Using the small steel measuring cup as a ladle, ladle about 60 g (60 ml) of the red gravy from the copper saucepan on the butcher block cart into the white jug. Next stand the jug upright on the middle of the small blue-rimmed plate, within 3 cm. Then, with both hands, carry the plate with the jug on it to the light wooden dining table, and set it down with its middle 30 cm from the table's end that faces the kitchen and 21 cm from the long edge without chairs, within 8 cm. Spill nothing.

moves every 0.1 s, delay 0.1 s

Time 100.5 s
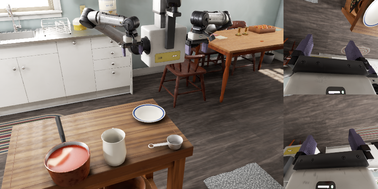C529 R485617589500600500406500465094e416572633 L574606562500600499407500464094e625576623

hold
B500498502
B500494507
B500489513
B500483520
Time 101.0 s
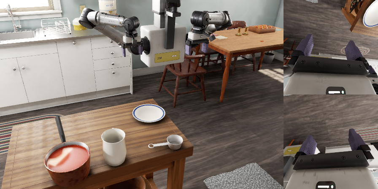C529 R484617588500600500407500464094e415572631 L574606562500600499407500463094e625576624

B499477527
B499471533
B498465539
B496460545
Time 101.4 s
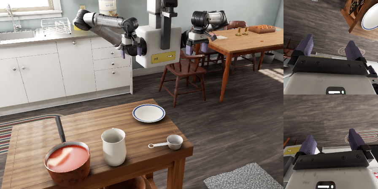C529 R483617579500600500410500456094e411572618 L575606561500600499411500455094e621576627

B495455550
B493450554
B489445558
B485442562
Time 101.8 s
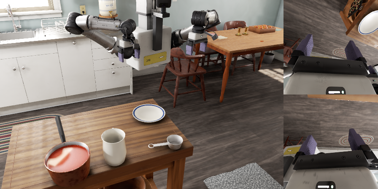C529 R480617566500600500418500442094e403572594 L574606563500600499419500441094e610576635

B482439566
B479437568
B474435570
B470436571
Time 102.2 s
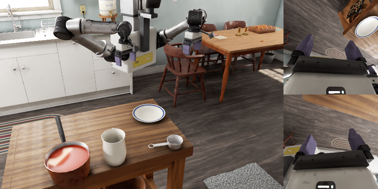C529 R476617553500600500432500427094e396572565 L568606568500600499433500426094e590576645

B466437572
B463439571
B460441570
B458445570
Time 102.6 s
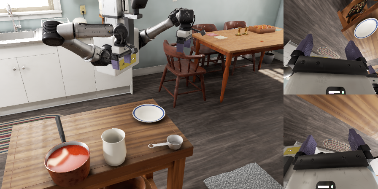C529 R471617543500600500449500414094e390572537 L558606578500600499450500413094e562576657

B457450568
B457455564
B457459562
B458465558
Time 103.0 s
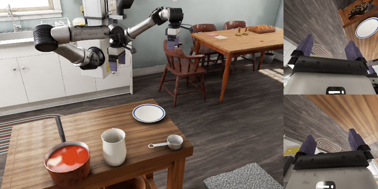C529 R466617539500600500468500405094e389572515 L544606591500600499469500405094e532576669

B460470554
B464474549
B467478544
B471483538
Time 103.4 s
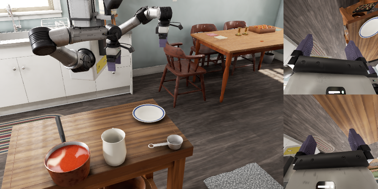C529 R462617540500600500484500401094e390572503 L531606603500600499485500401094e505576678

B476487532
B481490526
B485493519
B490495513
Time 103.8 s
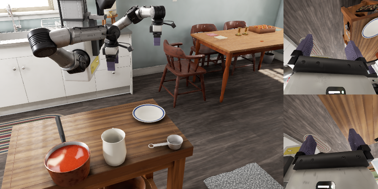C529 R460617541500600500493500400094e392572497 L522606611500600500494500400094e489576683

B495497506
hold
hold
hold
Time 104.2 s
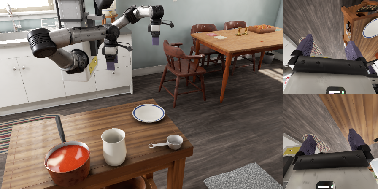C529 R460617542500600500495500400094e392572496 L521606613500600500496500400094e485576684

hold
hold
R503503496501504500460
R506505491502509500460
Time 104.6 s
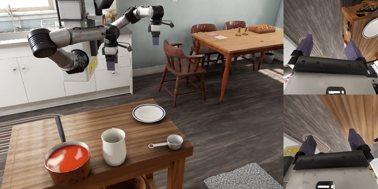C529 R460618542500600500494500400094e392572496 L521606613500600500495500400094e485576684

R508507487502512500460
R508508486502513500500
R510509484502515500460
R512510481503517500460
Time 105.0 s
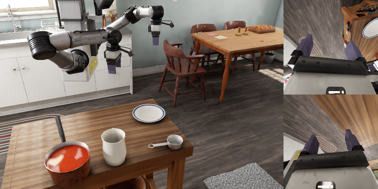C529 R463621536500600504475504403072e392574494 L521606613500600500495500400094e485576684

R512511481503518500468
R512511481503518500500
R512510481503518500500
R512510481503518500500
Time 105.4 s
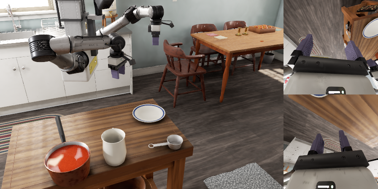C529 R469626527501600508450508414041e393577493 L521606613500600500495500400094e485576684

R512511481503518500500
R513511481503518500500
R513511480503518500500
R512511480503518500500
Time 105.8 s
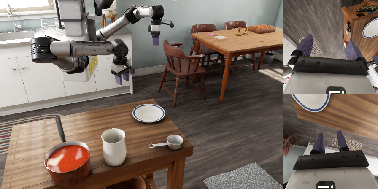C529 R475630519504599513428512431036e394579492 L521606613500600500495500400094e485576684

R512510481503518500500
R512510481503518500500
R513511481503518500500
R513511481503518500500
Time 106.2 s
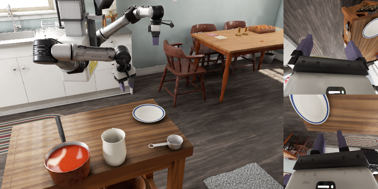C529 R480635510508598516412514454036e396580490 L521606613500600500495500400094e485576684

R513511480503518500500
R512510480503518500500
R512511481503518500500e508500500
R512511481503518500500
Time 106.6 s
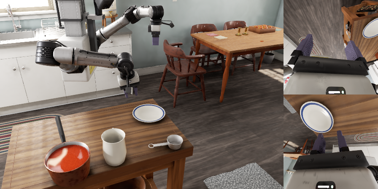C529 R486640502512598518403515481036e399582490 L521606613500600500495500400094e485576684

R513510480502518500500
R513510480503518500500
R513511481503518500500
R512511481503518500500
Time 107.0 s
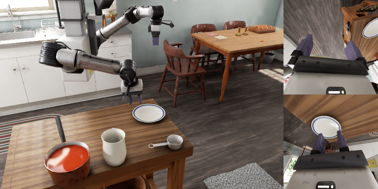C529 R492645493517597519402515509036e404583489 L521606613501600500495500400094e485576684

R512510480503518500500
R513510480503517500500
R513511480503518500500
R513511480503518500500
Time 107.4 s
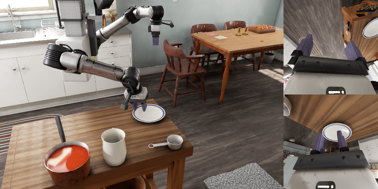C529 R497649485521596519408513536036e409585488 L521606613501600500495500400094e485576684

R512510480503518500500
R512511480502518500500e515502501
R513511480502518500500e516502502
R513510480503518500500e516504501
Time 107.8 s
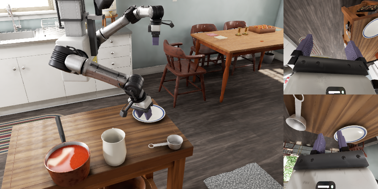C529 R503654476526595516421511561036e415587488 L521606613500600500495500400094e485576684

R512510480503518500500e516505501
R512511480503518500500
R513511480503518500500
R513511480503518500500e513515498
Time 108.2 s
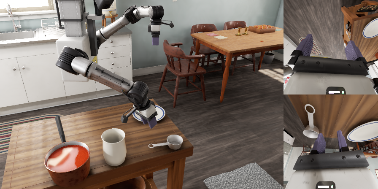C529 R509659467529595514441507580036e422589489 L521606613500600500495500400094e485576684

R512510480503518500500
R511511479503518500500e515514499
R511509482502515500500e513514499
R509509485502513500500
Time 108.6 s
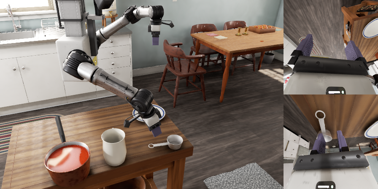C529 R514663458532594510465502594036e429595489 L521606613501600500495500400094e485576684

R507507487502512500500
R507505489501510499500
R504503494
R501501498500501500500
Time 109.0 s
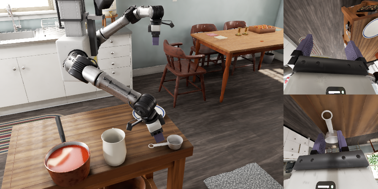C529 R517666453534594507480500598036e434599489 L521606613501600500495500400094e485576684

hold
hold
R500506501
R500513501
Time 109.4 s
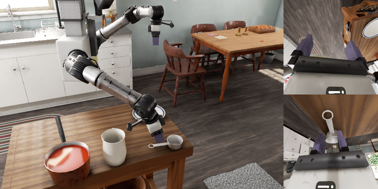C529 R518667453534594507480500598036e434600489 L521606613500600500495500400094e485576684

R500519500
R500521500500501500500
R499518500
R499513500
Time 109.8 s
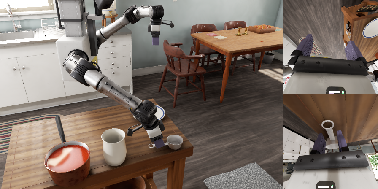C529 R518675453533594506481500598036e436603489 L521606613500600500495500400094e485576684

R500507500
hold
hold
R500500500500500500464
R500500500
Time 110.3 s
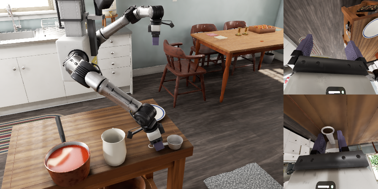C529 R517677453534594506481500598036e436605489 L521606613500600500495500400094e485576684

hold
hold
hold
hold
hold
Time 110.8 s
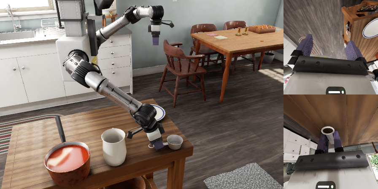C529 R517677453534594506481500598016e436605489 L521606613500600500495500400094e485576684

hold
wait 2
R500491500
R498481499
R492471494500500501500
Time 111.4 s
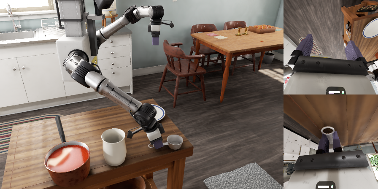C529 R517676453533594506481500598015e436604489 L521606613500600500495500400094e485576684

R483466489500500503500
R474464484499500505500
R469466480499500506500
R466467478499500506500
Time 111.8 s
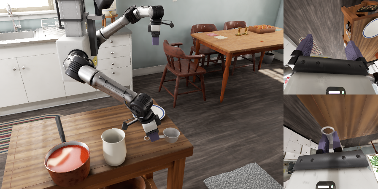C529 R510662449530595506481500598015e429598488 L521606613500600500495500400094e485576684

R466467478499500506500
R466467478499500506500
R466467478499500506500e490488502
R465467478499500506500
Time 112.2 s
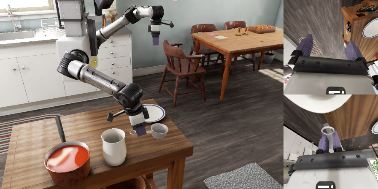C529 R496647439522598504481500598015e422594487 L521606613500600500495500400094e485576684

R465466478499500506500
R464468479499499507500
R462471480499499507500
R457478481498500507500
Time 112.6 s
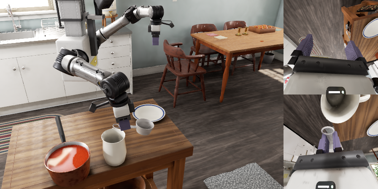C529 R480633429513599503480500598015e419590488 L521606613500600500495500400094e485576685

R452486483498500507500
R450496487499500507500
R449505491499500506500e465498497
R448510493499500506500e462498499
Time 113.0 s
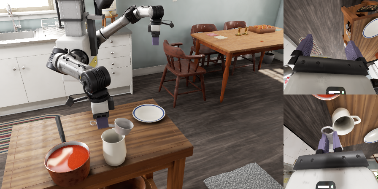C529 R460627422503600500480500598015e410589487 L521606613500600500495500400094e485576685

R448512494499500506500e463499500
R449513495499500506500e466499501
R450512495499500506500e469498503
R452511495499500506500e473497504
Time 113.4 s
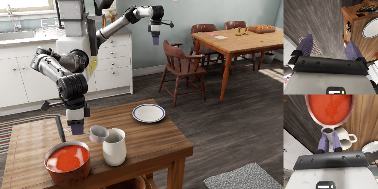C529 R438632419494600499480500598015e394588487 L521606613500600500495500400094e485576684

R456511495499500506500
R466508496499500504500
R478505497499500502500
R490502499500500502500
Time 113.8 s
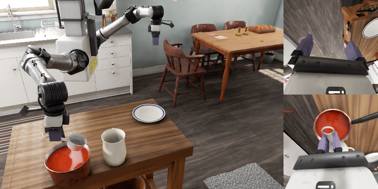C529 R419636416486599497480500598015e384587488 L521606613500600500495500400094e485576684

hold
hold
R500500500
R500501500
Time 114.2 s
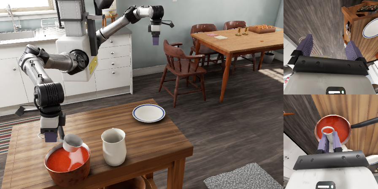C529 R416637416485599497480500598015e383587488 L521606613500600500496500400094e485576684

R501507500500500501500
R501515500499500503500
R502522500499500504500
R502526500499500504500
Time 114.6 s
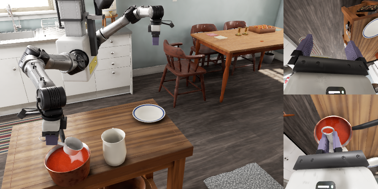C529 R417641416482598496480500598015e383588488 L521606613500600500495500400094e485576684

R501523500
R500517500500500501500
R500515500
R500515500
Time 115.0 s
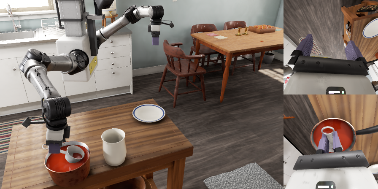C529 R417651416478598496480500598015e384591486 L521606613500600500495500400094e485576684

R500514500
R500512500
R500508500500500498500
R499504500501500496500
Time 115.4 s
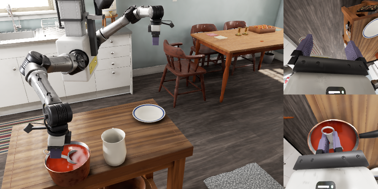C529 R417657416479598496480500598015e384594485 L521606613500600500495500400094e485576684

R498501500501500494500
R498501500501500494500
R498502500501500494500
R499502499501500494500
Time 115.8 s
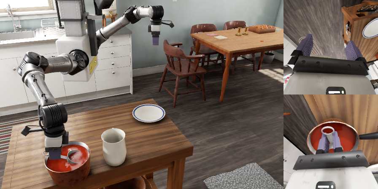C529 R416658416487599497480500598015e381594486 L521606613500600500495500400094e485576684

R499501499501500494500
R498500500501500494500
R498497500501500496500
R499494500500500498500
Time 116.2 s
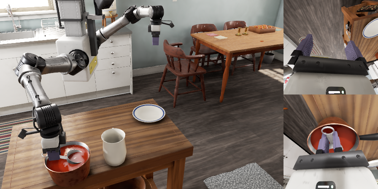C529 R416658416496600499480500598015e378596486 L521606613500600500495500400094e485576684

R500492500500500499500
R500492500
R500492500
R500491499500500499500
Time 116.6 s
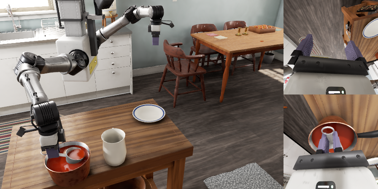C529 R415655416497600499480500598015e377595486 L521606613500600500495500400094e485576684

R499491499501500496500
R497491499501500493500
R494492499502500488500
R493491499503500484500
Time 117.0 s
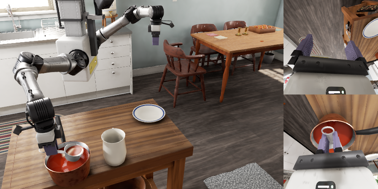C529 R415651416504600501480500598015e376594487 L521606613500600500495500400094e485576684

R492491499503500483500
R492492499503500484500
R494494499503500487500
R497495499502500492500
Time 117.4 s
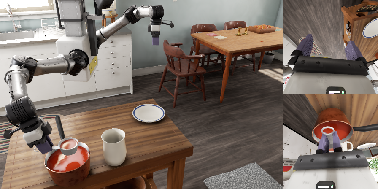C529 R411648415529596506480500598015e368598488 L521606613500600500495500400094e485576684

R499497499501500496500
hold
hold
hold
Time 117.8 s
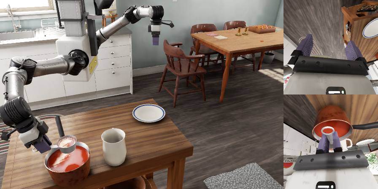C529 R411647415534594507480500598015e366600488 L521606613500600500495500400094e485576684

R500500500
hold
hold
hold
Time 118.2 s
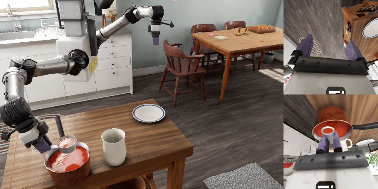C529 R411647415533594507480500598015e366600488 L521606613500600500495500400094e485576684

hold
hold
hold
hold
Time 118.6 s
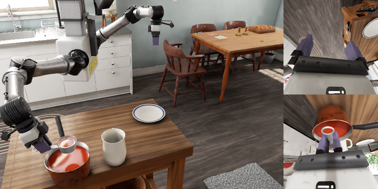C529 R411647415533594507480500598015e366600488 L521606613500600500495500400094e485576684

hold
R507498501500498500500e504496501
R515496503500496500500
R524494505500493499500
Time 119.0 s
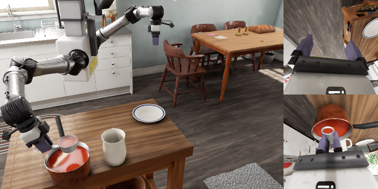C529 R413646415533594507478500598015e367600488 L521606613500600500495500400094e485576684

R531492507500491499500
R538492508500490500500
R542494509500489500500
R543496509500489499500
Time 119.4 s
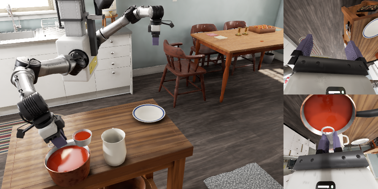C529 R427643419532594512465500594015e373599486 L521606613500600500495500400094e485576684

R542498509500489500500
R538499508499490502500
R532499506498492504500
R520497503496495507500
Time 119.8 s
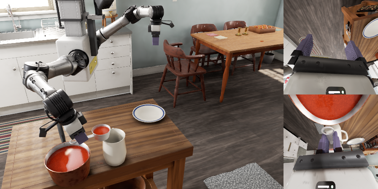C529 R444642423527595515451500587015e384603483 L521606613501600500495500400094e485576684

R508495501494498510500e512491501
R501494500494500510500
R500494500494500509500
R501494501495500509500
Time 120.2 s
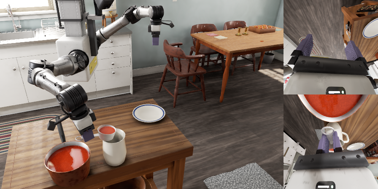C529 R448641423513599508448500586015e390600483 L521606613500600500495500400094e485576684

R501494501495500509500
R502494500495500508500
R502494500495500508500
R501493501495500508500
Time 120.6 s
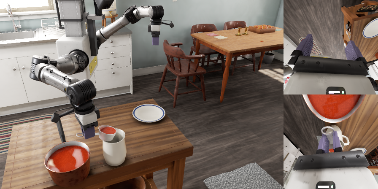C529 R449638423499600499448500586015e393596484 L521606613500600500495500400094e485576684

R501493501495500508500
R502494501496500508500
R502493501495500509500
R503493502495500509500
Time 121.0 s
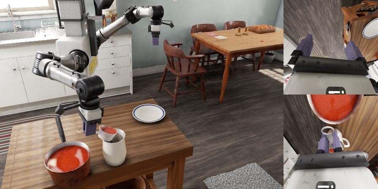C529 R449636424487599492448500585015e397592485 L521606613500600500495500400094e485576684

R504493502494500510500
R505493503494500510500
R505493503494500511500
R506493503493500512500
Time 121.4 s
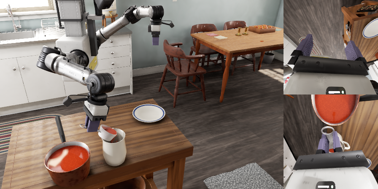C529 R451633425472594483448500585015e402587487 L521606613500600500495500400094e485576684

R507493504492500512500
R508492505492500514500
R509492506491500515500e528486510
R512492507491500515500
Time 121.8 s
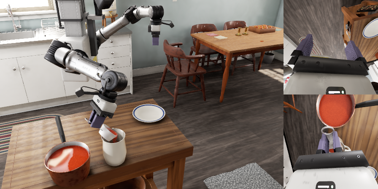C529 R454629427453584472448500586015e411582490 L521606613500600500495500400094e485576684

R512492507491500516500
R512493507491500516500
R513492508491500516500
R514492508491500516500
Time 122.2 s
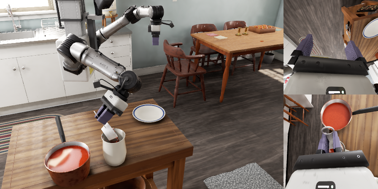C529 R459626430435565461448500585015e424578495 L521606613500600500495500400094e485576684

R513492507491500515500
R511493506492500513500
R510495506494500510500
R507496504495500507500
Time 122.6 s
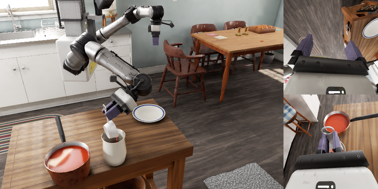C529 R465623433423544454448500585015e436578501 L521606613500600500495500400094e485576684

R504497502497500505500
hold
hold
R500500500500500500500
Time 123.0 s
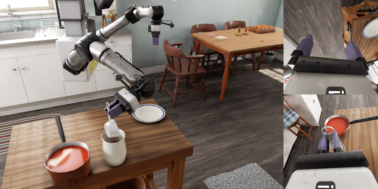C529 R466622434421538452448500586015e441579503 L521606613500600500495500400094e485576684

hold
hold
hold
R498500499501500498500
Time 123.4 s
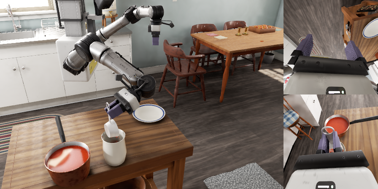C529 R466622434421538452448500586015e441579503 L521606613500600500495500400094e485576684

R495500497503500494500
R491501495506500490500
R488501493508500487500
R487501492509500485500
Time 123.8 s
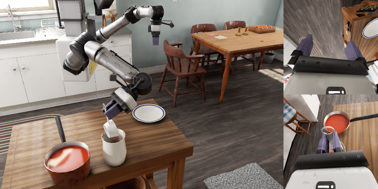C529 R464622433426549455448500585015e436578501 L521606613500600500495500400094e485576684

R487501492509500484500e472497491
R487501493509500484500
R488500493509500484500
R489500493509500485500
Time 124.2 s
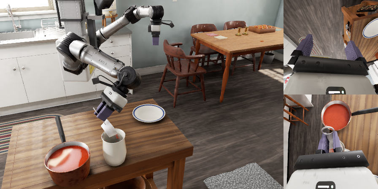C529 R458623429440571464448500586015e423577496 L521606613500600500495500400094e485576684

R494501495509501485500
R511501503508502484500
R530502512507504484500
R540509516506505484500
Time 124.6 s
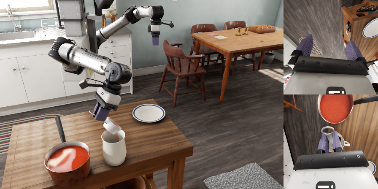C529 R460623429459588475450501587015e415580492 L521606613500600500495500400094e485576684

R543518517506506484500
R543528517506506484500
R541534517506506484500
R540537516506506484500
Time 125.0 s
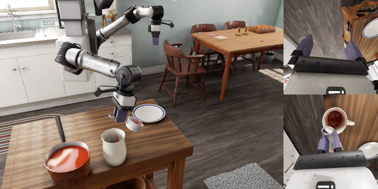C529 R478632437479597487459504591015e421584491 L521606613500600500495500400094e485576684

R539537515506506484500
R539538515506506483500
R538538515505506483500e507516495
R538538515505506484500
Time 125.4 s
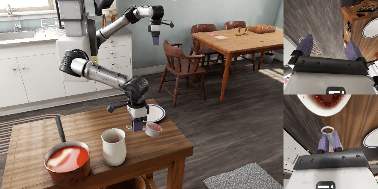C529 R495649444502600497468504595015e425593488 L521606613500600500495500400094e485576684

R539537515506506484500
R538537515506506484500
R535536514505506485500
R525533510504504489500
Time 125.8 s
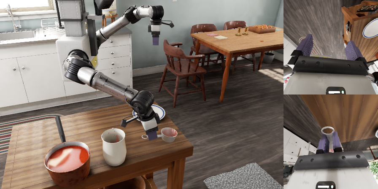C529 R512665451525597504478501598015e430600487 L521606613500600500495500400094e485576684

R515529506502502494500
R506523502500501497500
R502517501
R500509500
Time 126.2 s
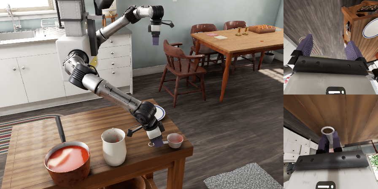C529 R517676453533594506481500598015e433607487 L521606613500600500495500400094e485576684

hold
hold
R499500500500500500521
R500500500
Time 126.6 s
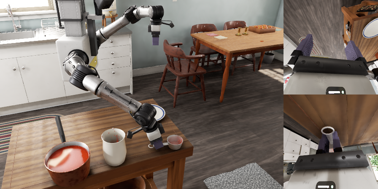C529 R517677453533594506481500598015e434608487 L521606613500600500495500400094e485576684

hold
R500500500
hold
hold
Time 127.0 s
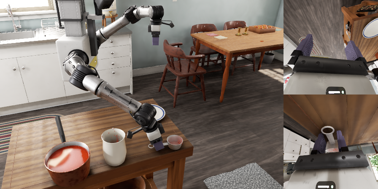C529 R517677453533594506481500598036e434608487 L521606613500600500495500400094e485576684

R500499500
R500492500
R500482500
R500472500
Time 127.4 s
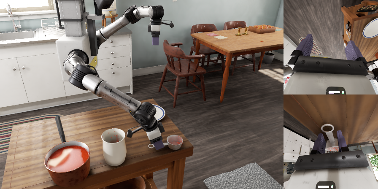C529 R517675453534594506481500598036e433607487 L521606613500600500495500400094e485576684

R500464500
R500456500
R500453500
R501453500
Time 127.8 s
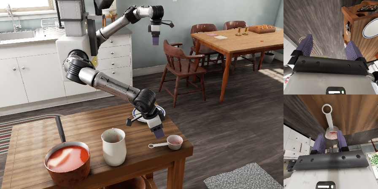C529 R517658453534594506481501598036e431601487 L521606613500600500495500400094e485576684

R501456500
R500467500
R500479500
R500491500
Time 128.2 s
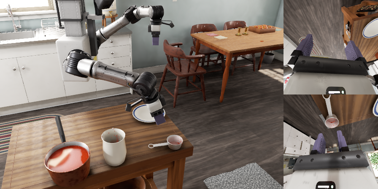C529 R517641453534594506481501598036e430594489 L521606613500600500495500400094e485576684

hold
hold
B501501499
B506503495
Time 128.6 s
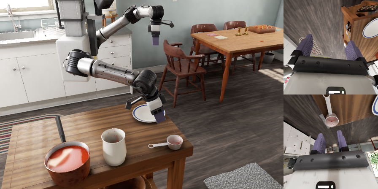C529 R517640453533594506481500598036e430594490 L521606613500600500495500400094e485576684

B516507488
B528512479
B539517472
B546523465
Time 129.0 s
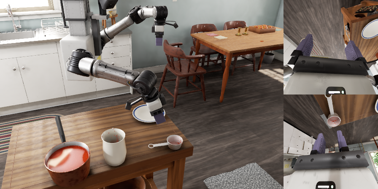C529 R517640450534594504486500599036e432594491 L528606610500600500491500400094e493576684

B551527460
B554529458
B554531458
B551533459
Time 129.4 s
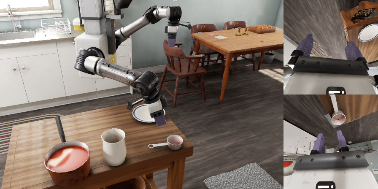C529 R519640447534594500498501600036e438594497 L549606604500600500479500402094e521576681

B546532462
B540528466
B531523472
B521517481
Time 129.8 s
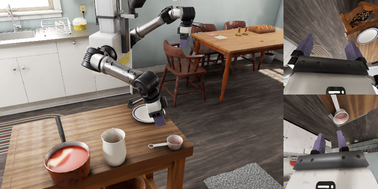C529 R518640446534594496509500600036e444594505 L566606598500600500468500405094e549576678

B511510490
hold
hold
hold
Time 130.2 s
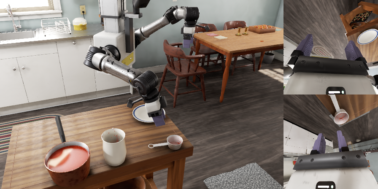C529 R518640446534594496512500599036e446594508 L569606597500600500465500406094e557576677

hold
hold
hold
R497500502499497501500
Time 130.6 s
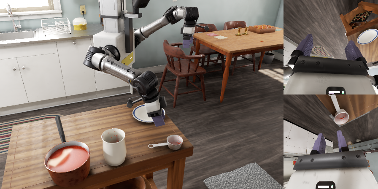C529 R518640446534594496512500599036e446594508 L569606597500600500465500406094e556576677

R494501505499493501500
R491503508498489502500
R488503510497486503500
R486503512497484503500
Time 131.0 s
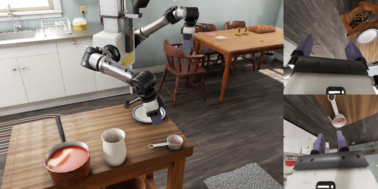C529 R515641449532595497499503600036e443594507 L569606597500600500465500406094e557576677

R485503512497483503500
R484503512497483504500
R484503511497483504500
R484504510497483504500
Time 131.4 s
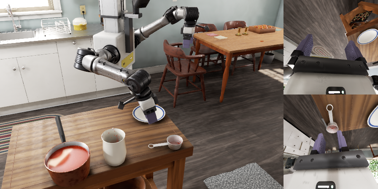C529 R508642454527596500473508596036e434595507 L569606597500600500465500406094e557576677

R485504510497483503500
R484503509497482503500
R484503507497483504500
R484503506497483504500
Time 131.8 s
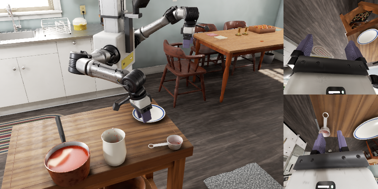C529 R501643458522597501448510585036e426599507 L569606597500600500465500406094e557576677

R484504506497483504500
R483503505497483504500
R482503503497483504500
R482503502497483503500
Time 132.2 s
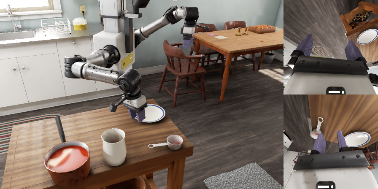C529 R493645460516599501428511568036e420603507 L569606597500600500465500406094e557576677

R483504502497483503500
R483504501497483504500e490515500
R482503500497483504500e489509502
R482503498497483504500e490502503
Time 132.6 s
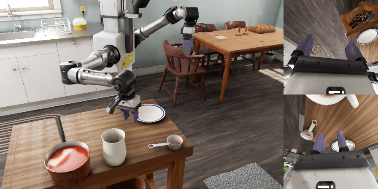C529 R486646460511599500412510546036e415611507 L569606597500600500465500406094e557576677

R482503497496482504500
R482503496496483503500
R481503496497483503500
R480503495497483504500
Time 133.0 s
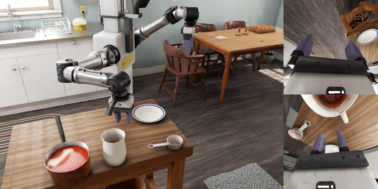C529 R478648459506600497402507521036e410610509 L569606597500600500465500406094e557576677

R481503495497483504500
R483503495497484503500
R484502496497485503500
R488501497498489502500
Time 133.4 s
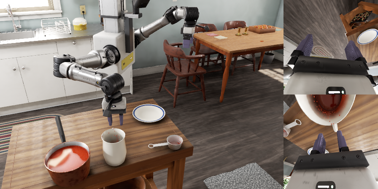C529 R470649456503600493400502495036e406604511 L569606597500600500465500406094e557576677

R492501498499493502500
R496500498499496501500
R499500499
hold
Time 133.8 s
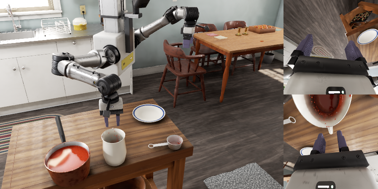C529 R467649455501600492401500485036e404603513 L569606597500600500465500406094e557576677

hold
R500508500
R500517499
R500522498
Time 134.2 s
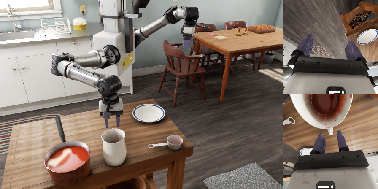C529 R467652455501600491401500486036e404603513 L569606597500600500465500406094e557576677

R500523498
R500522498
R500517499
R500509499
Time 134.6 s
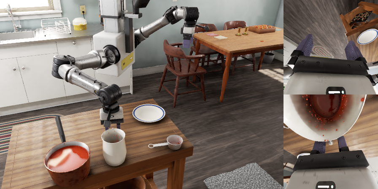C529 R467662454501600492401500486036e405605512 L569606597500600500465500406094e557576677

R500503500
hold
R500500500500499500464
hold
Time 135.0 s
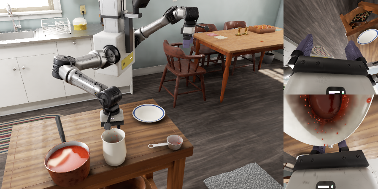C529 R467663454501600492401500485036e405606511 L569606597500600500465500406094e557576677

hold
hold
hold
hold
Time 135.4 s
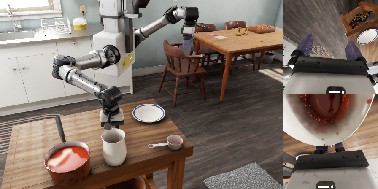C529 R467663454501600492401500485018e405606511 L569606597500600500465500406094e557576677

hold
hold
hold
hold
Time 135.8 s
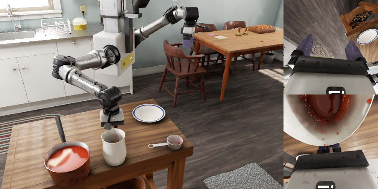C529 R467663454501600492401500485012e405606511 L569606597500600500465500406094e557576677

R500491500
R501482502
R505474512499496500500
R510472525499491500500
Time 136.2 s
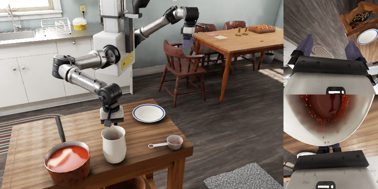C529 R467658456501600492401500484012e405606512 L569606597500600500465500406094e557576677

R514481538499487500500
R518491547499484499500
R520497552500482499500
R520497552500482500500
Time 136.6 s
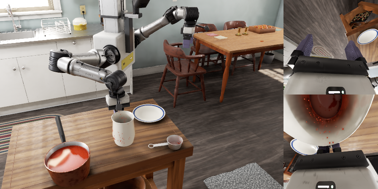C529 R473652474503600492407500463012e401599515 L569606597500600500465500406094e557576677

R519497551500482500500
R520497552500482500500
R520498553500482499500
R521498552500482499500
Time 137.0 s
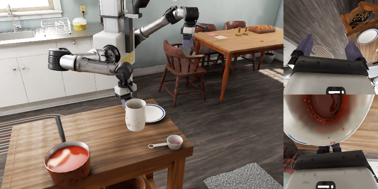C529 R481651496504600493420499440012e400598516 L569606597500600500465500406094e557576677

R521497552500482499500
R520498552500483499500
R518503547500484499500
R516508539500486500500
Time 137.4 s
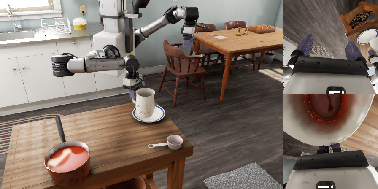C529 R489651519506600495439500421012e404604512 L569606597500600500465500406094e557576677

R510512524500492500500
R505514510500497499500
R501509502
hold
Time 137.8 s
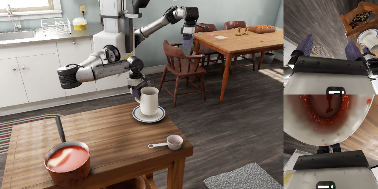C529 R493656528506600496447500415012e412616507 L569606597500600500465500406094e557576677

hold
hold
hold
R501503499
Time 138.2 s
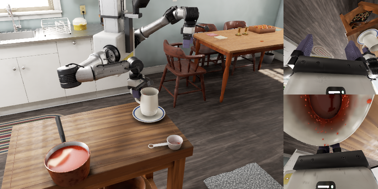C529 R493657528506600496447500415012e412616507 L569606597500600500465500406094e557576677

R501507499
R500509500499500499500
R500508500
R500506500
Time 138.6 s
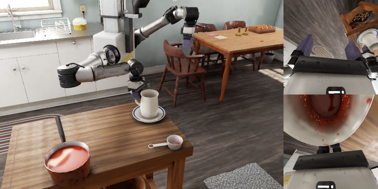C529 R493660528507600495447500415012e411615507 L569606597500600500465500406094e557576677

R500504500
hold
hold
hold
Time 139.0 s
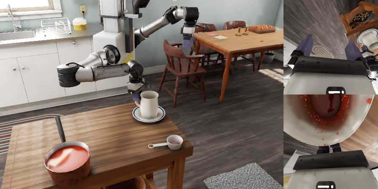C529 R493662528507600495447500415012e411615507 L569606597500600500465500406094e557576677

R501500500500500500522
hold
R500500500
hold
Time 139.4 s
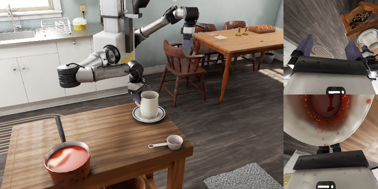C529 R493662528507600495447500415012e411615507 L569606597500600500465500406094e557576677

hold
hold
hold
hold
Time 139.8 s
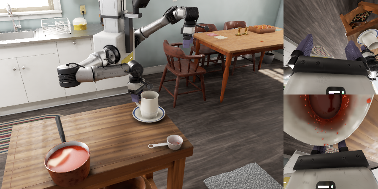C529 R493662528507600495447500415034e411615507 L569606597500600500465500406094e557576677

R500495500 L497503497499500500460
R499487501 L492509493496500501460
R496477499502500499482 L485518487492499503460
R490469497505499498500 L479526481489498504500
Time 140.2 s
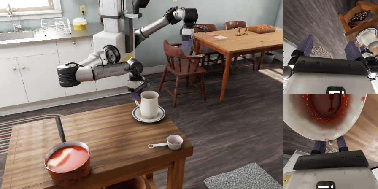C529 R493658528507600496447500415034e411615507 L567609595499600495466495406088e557576677

R485474492509498496500 L473532475486498504460
R483489487513498494500 L471534473485498505460e509516500
R485500483516499492500 L470535473484498505460
R489506481516499492500 L470535473484498505460
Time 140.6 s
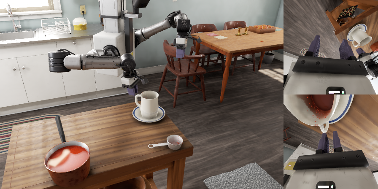C529 R486650524514598512450517415016e400600515 L555623584493597475470474408052e561583677

R494509480516498492500 L470535473484499505468
R499512480516498492500 L470534473484499505500
R503514480516498492500 L470534473484498505500e503519488
R506516480516498492500 L471535473484498505500e501517486
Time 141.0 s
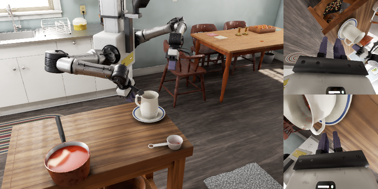C529 R485654515525590536456544422016e394601518 L542638572488587452474451417017e565593675

R509517479516498492500 L471534473484498505500
R511518478515498492500 L471534473484498505500
R512518478515498492500 L472534473484498504500
R511518478516499492500 L471534474485498504500
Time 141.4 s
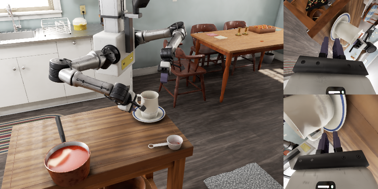C529 R489661505534575558465567434016e399610513 L529653560484572433481431430016e565600667

R511518478516499493500 L471534474485498505500
R510517480515498493500 L472532475485498505500
R508514484512498494500 L478526480487498504500
R506510488508499496500 L485518485491498502500
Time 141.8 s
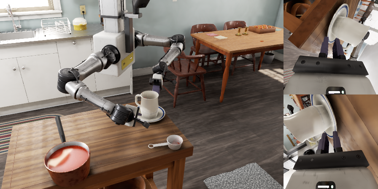C529 R493669496539555574475584452016e409622507 L517667549481554418488416447016e564620658

R504506493505500497500 L492510491495499501500
hold
hold
L501501500
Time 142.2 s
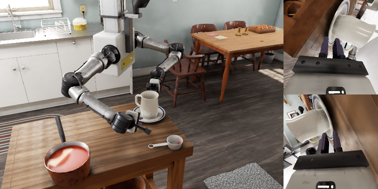C529 R495671494541548578478588457016e414627506 L514671546481549415490413452016e562635656

hold
hold
R503505505 L498505494
R506510511 L497510488
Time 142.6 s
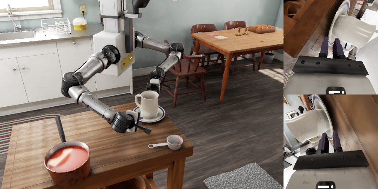C529 R495671494541548578478588457016e414627506 L514671546481549415490413452016e562636656

R507512514 L496512484
R508510515 L496511484
R507507513 L496507486
R505504510 L498504490
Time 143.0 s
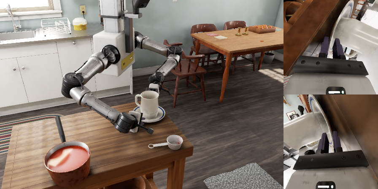C529 R498676500541548578478588457016e414627506 L512676539481549415490413452016e558639651

R503501505 L499501494
hold
hold
R500500500500500500484 L500500500499500500484
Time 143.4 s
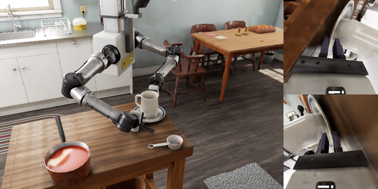C529 R499676502541548578478588457016e414628506 L512676537481549415490413452016e556639648

hold
hold
hold
hold
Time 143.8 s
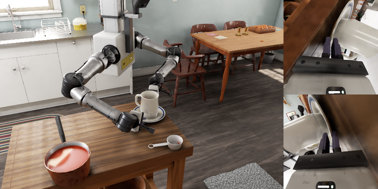C529 R499677502541548578478587457007e414628506 L512676537481548414489412453006e556640649

hold
hold
L500502500502499501500
hold
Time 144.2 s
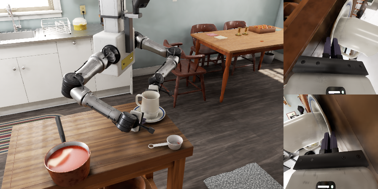C529 R499677502541548577477587457003e414628506 L512676537481547414488412454005e556641649

hold
R499494500 L501495500e501488499
R499487500 L500489501e501482497
R499479501499499498500 L500481501501499499500
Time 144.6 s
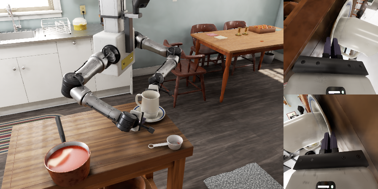C529 R499675502540548578477588458003e414627506 L512675537480547414489412454005e556640649

R499475503 L500477503
R495475511499499498500 L497477511501499499500
R492478519499499498500 L493480520
R488484528 L490487529e512493516
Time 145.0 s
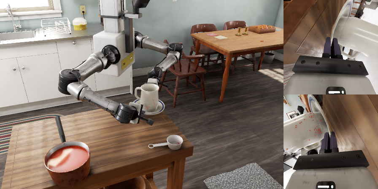C529 R498666506541549577478587456003e410623507 L510666541481547413488412455005e558634650

R486490533 L488492533
R486494532 L488495533
R488495528 L490496528
R491495520 L493497520
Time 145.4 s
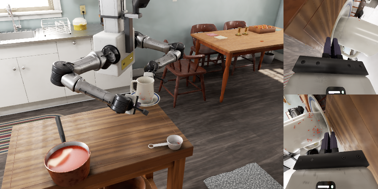C529 R492662519541549577478587456003e402614511 L504662554482547413487412455005e563635657

R494497513 L496498513
R497498506500499498500 L498499506
L500500502
L501500500502499500500
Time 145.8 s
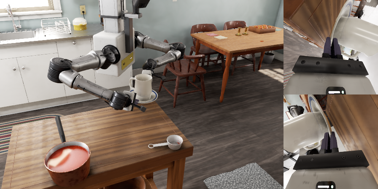C529 R490661524541549577478587456003e398610514 L502661559481547413487412455005e565636660

hold
hold
B501501503
B504503507
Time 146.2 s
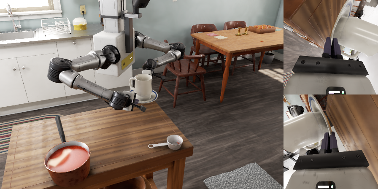C529 R490661524541549577478587456003e398610514 L503661559482547413487412455005e565636661

B508507511
B511510516
B515512521
B519515525
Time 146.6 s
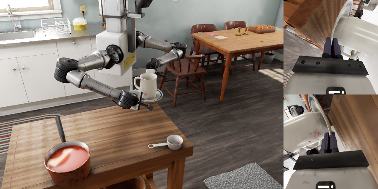C529 R500661528538549579480587455003e407610513 L511662563485547413489412455005e568636666

B522518529
B526520533
B530521537
B534523541
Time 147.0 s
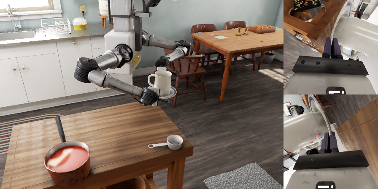C529 R524661537531549582484587454003e431611514 L532662573493547412493412454005e578636680

B538525545
B543526548
B547526551
B551526554
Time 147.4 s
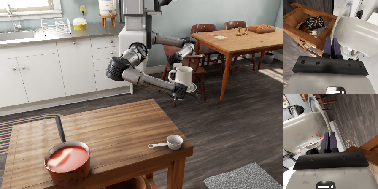C529 R560661553519549585491587452003e469611517 L563661590506547412500412453005e593636701

B556525556
B560523558
B563522560
B566521562
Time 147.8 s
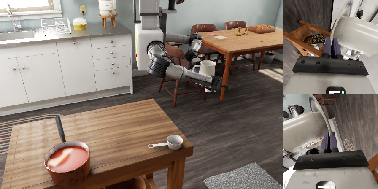C529 R605661577504549587500587451003e520611525 L601661613521546414508412454005e611636728

B569517563
B571513563
B573511564
B574508565
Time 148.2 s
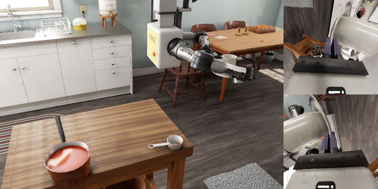C529 R652661607487549586509587452003e578611541 L641661642537546420517411457005e628636757

B573504565
B571500563
B570496562
B568493561
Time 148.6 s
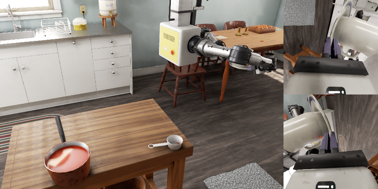C529 R696661641470549582518587455003e636611563 L678661674552547429525412461005e643636785

B565491560
B562488558
B558485555
B554484553
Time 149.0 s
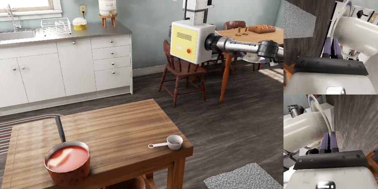C529 R732661674456549575526587459003e688611587 L708661703564547439532412466005e653636807

B549484550
B545483547
B540483544
B536483540
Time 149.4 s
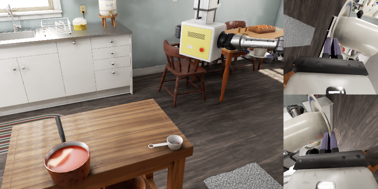C529 R756661702445549568532587463003e727611611 L729661727573547450536412471005e659636822

B532484537
B527485532
B522487528
B519489524
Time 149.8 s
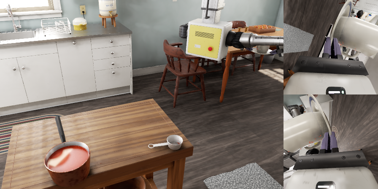C529 R771661722438549562536587467003e754611629 L742661744578547458539412475005e662636831

B515490520
B511492515
B507495510
B504497505
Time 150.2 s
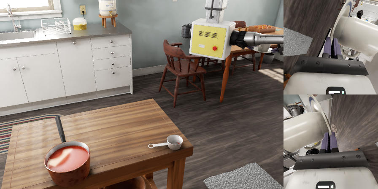C529 R778661732435549558538587469003e767611640 L747661752580547462541412477005e662636836

B502499503
B503498504
B506495508
B510493513
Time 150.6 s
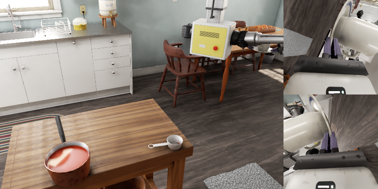C529 R779662734434548557538587470003e770611642 L748662754580547463541412478005e663636837

B514490518
B517486522
B521484526
B524481530
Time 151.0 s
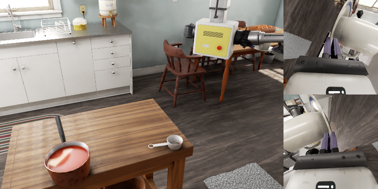C529 R786661745431549553540587472003e780611651 L754661763583547468542412480005e663636840

B526477534
B530474539
B533470542
B534465545
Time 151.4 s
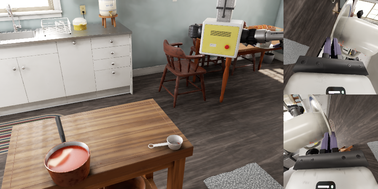C529 R799661765425549545542587476003e802611670 L764661780586547477544412485005e666636846

B535461548
B537458551
B538454554
B537450556
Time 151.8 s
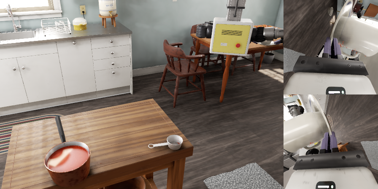C529 R815661793419548533545587483003e831611699 L779661802588547491546412492005e671636853

B537445558
B536441560
B534438561
B532436562
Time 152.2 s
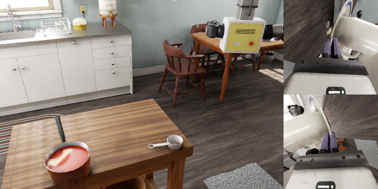C529 R831661825414549518548587492003e864611735 L795661827588547507547412500005e679636858

B530433563
B526431563
B522431562
B519430562
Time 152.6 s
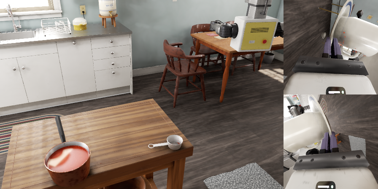C529 R846661857413549501549587501003e894611776 L809661852585547523546412509005e689636861

B516431562
B512432561
B508433560
B505435558
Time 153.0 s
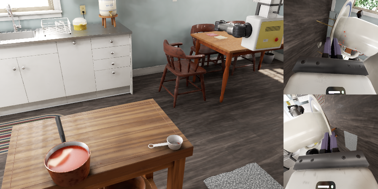C529 R855661885414549485547587510003e918611815 L820661873579547539543412518005e701636860

B502438556
B499442553
B497446551
B495450548
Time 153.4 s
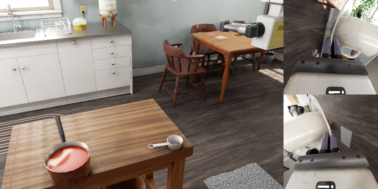C529 R861661906418549471545587518003e935611849 L829661888572547552540412525005e713636856

B494455545
B493459541
B492464537
B492468534
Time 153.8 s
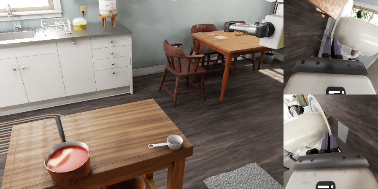C529 R863661920422549460542587524003e944611874 L833661898564547561536412530005e723636850

B493473530
B494477526
B494481521
B494485517
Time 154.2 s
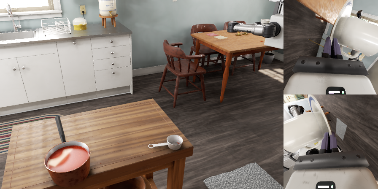C529 R862661927426549453540587527003e947611890 L834661903558547566533412533005e730636845

B496489512
B498493508
hold
hold
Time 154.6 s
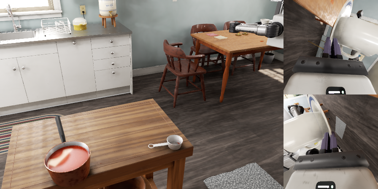C529 R862661930428549451539587529003e949611897 L835661905556547568532412534005e733636843

hold
hold
hold
R500499500500500500500 L500500500500500500500
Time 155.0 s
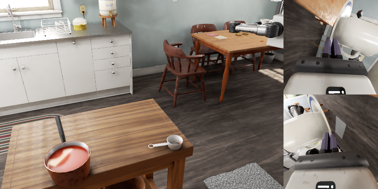C529 R862661929428549451539587529003e948611897 L835661904556547568532412534005e733636843

R500503501e500504500 L500504500e500505500
R501511501e500512500 L500511500e501510501
R501516500e500518499 L500517500e501515501
R500515500e501517499 L500516500e500514501
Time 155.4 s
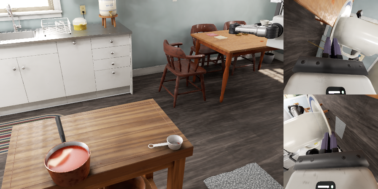C529 R862665929428549451539587528003e948613897 L835665904557546568532411533005e733639843

R500509501e500511500 L500510500
R500502501
hold
hold
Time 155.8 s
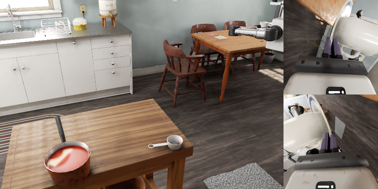C529 R862669929428549451540587529003e948618897 L835669904557546569532411533005e733644843

hold
R496502505 L496503505
R492505511 L492506510
R486509517 L486510517
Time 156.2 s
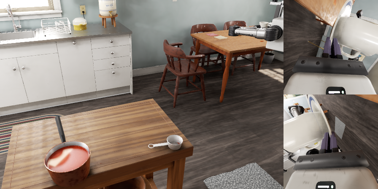C529 R861670931428549451540587528003e948619898 L834670906557546568532411533005e733644843

R482513522 L482514522e495497497
R477516528 L478517527499499501500e496495498
R474518532501499501500 L475519530e499494500
R473519533 L473520532e500493501
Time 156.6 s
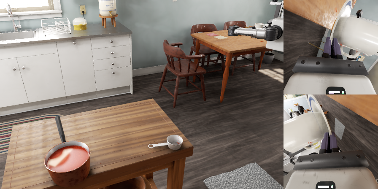C529 R852676941428549450539587528003e942629907 L826676916557546569532411533005e731645841

R473519533 L473520532e504490504
R473519534 L473520532499498502500e507489506
R473519534501499501500 L473520532e510486508
R473520534 L473521532
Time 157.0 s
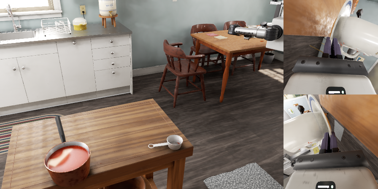C529 R840685955428548450538588529003e929644918 L814685930557546569532411533005e732642842

R473519534 L473521532
R473518534 L473520533499498502500
R473519534 L473521533
R475520533500500501500 L473521532e536495517
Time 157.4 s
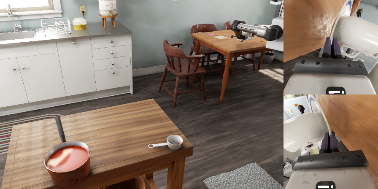C529 R828694969429548449538588530003e911657926 L802694944557545569531411533005e740634848

R478520530 L476521528
R484522520 L483523519e519522506
R492523512 L490525511500498502500e511526502
R498520505 L496522504e505522500
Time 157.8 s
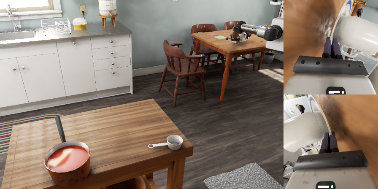C529 R819704980428547449537588529003e888664931 L793703954556546569532411533005e753638854

R500513503 L499515502499498502500e502515499
R501506502 L499507501e500505499
hold
hold
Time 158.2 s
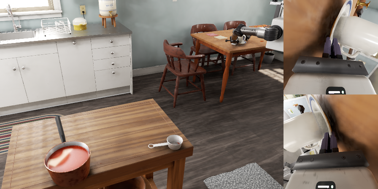C529 R819709980428547448537588530003e883666931 L793709954556546569532411533005e754646854

L499500501
hold
R500500502 L499502501
R500503502 L499505501
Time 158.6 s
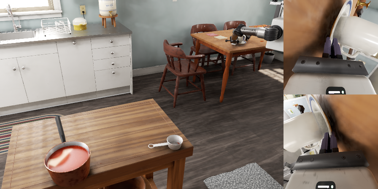C529 R819710980428547449537588530003e883667931 L793709954556546569532411533005e755646854

R500504502 L499506501
R501504502 L499506501
R501504502 L499505501
R500504501 L499505501
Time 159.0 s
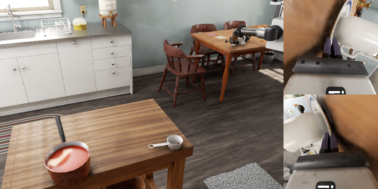C529 R819712980429547448537588530003e881667931 L793712954556546569532411533005e756648854

R500499501500500500500 L500500500500500500500
L500500499500499501500
R501499500
hold
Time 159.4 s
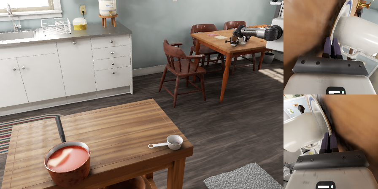C529 R819712980429547448537588530003e880667931 L793712955555546569532411533005e756648854

R501499500500501500500
hold
R500500501500501500510 L499500500499499501510
L499500500499498502508
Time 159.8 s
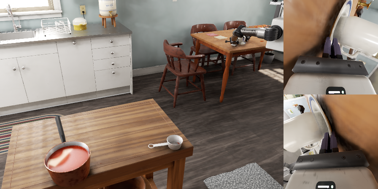C529 R819712980429547449537588530003e881668931 L793712954556546569532411533005e755648853

hold
hold
hold
hold
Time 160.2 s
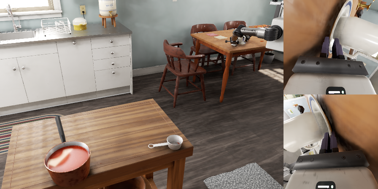C529 R819712980428547449537588530003e880668931 L793711954554547570533412534013e755647854

L500501500500500500500
hold
hold
hold
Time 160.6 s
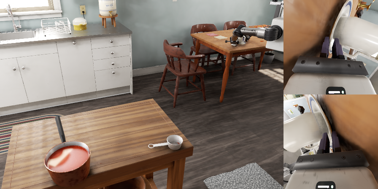C529 R819712981428547449537588530013e881668931 L792711954554547570532412534013e755647853

R502500500 L498500499
R507497504 L494498494
R513494508 L490494488
R516491512 L487490484
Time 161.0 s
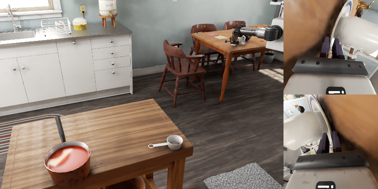C529 R821711982428547449537588530013e881667931 L791711953554547570532412534013e753647853

R518486513 L486485483
R518473513 L486472483
R518461512500500500537 L487460483500500500537
R517455512 L488455485
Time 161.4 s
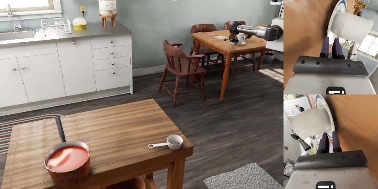C529 R829702987428547449537588530013e878662933 L785701945554547570533412534013e740639848

R516458510 L490458486
R511468508 L492468489
R507480505 L494479493
R503491502 L498491497
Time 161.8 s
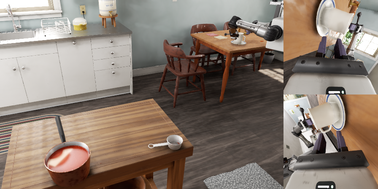C529 R835686992428547449537588530037e882654935 L781685939553547570533412534030e731623842

L500498499
hold
hold
hold
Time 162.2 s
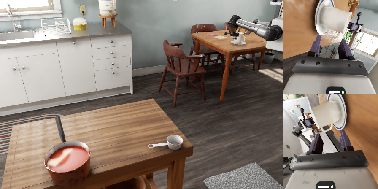C529 R835684992428547449537588530050e881653935 L781684939554547570533412534050e730621841

hold
hold
hold
hold
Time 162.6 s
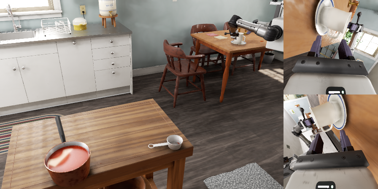C529 R835684992428547449537588530050e881653935 L781684939554547570533412534050e730621841

hold
hold
hold
hold
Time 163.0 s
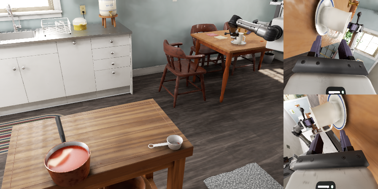C529 R835684992428547449537588530050e881653935 L781684939554547570533412534050e730621841

hold
hold
hold
hold
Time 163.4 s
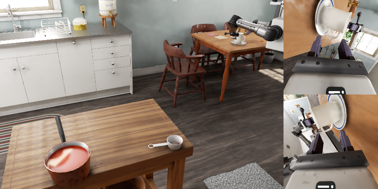C529 R835684992428547449537588530050e881653935 L781684939554547570533412534050e730621841

hold
hold
hold
hold
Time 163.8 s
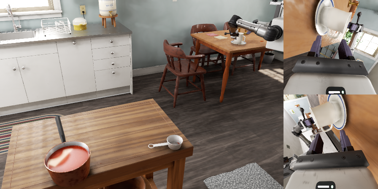C529 R835684992428547449537588530050e881653935 L781684939554547570533412534050e730621841

done
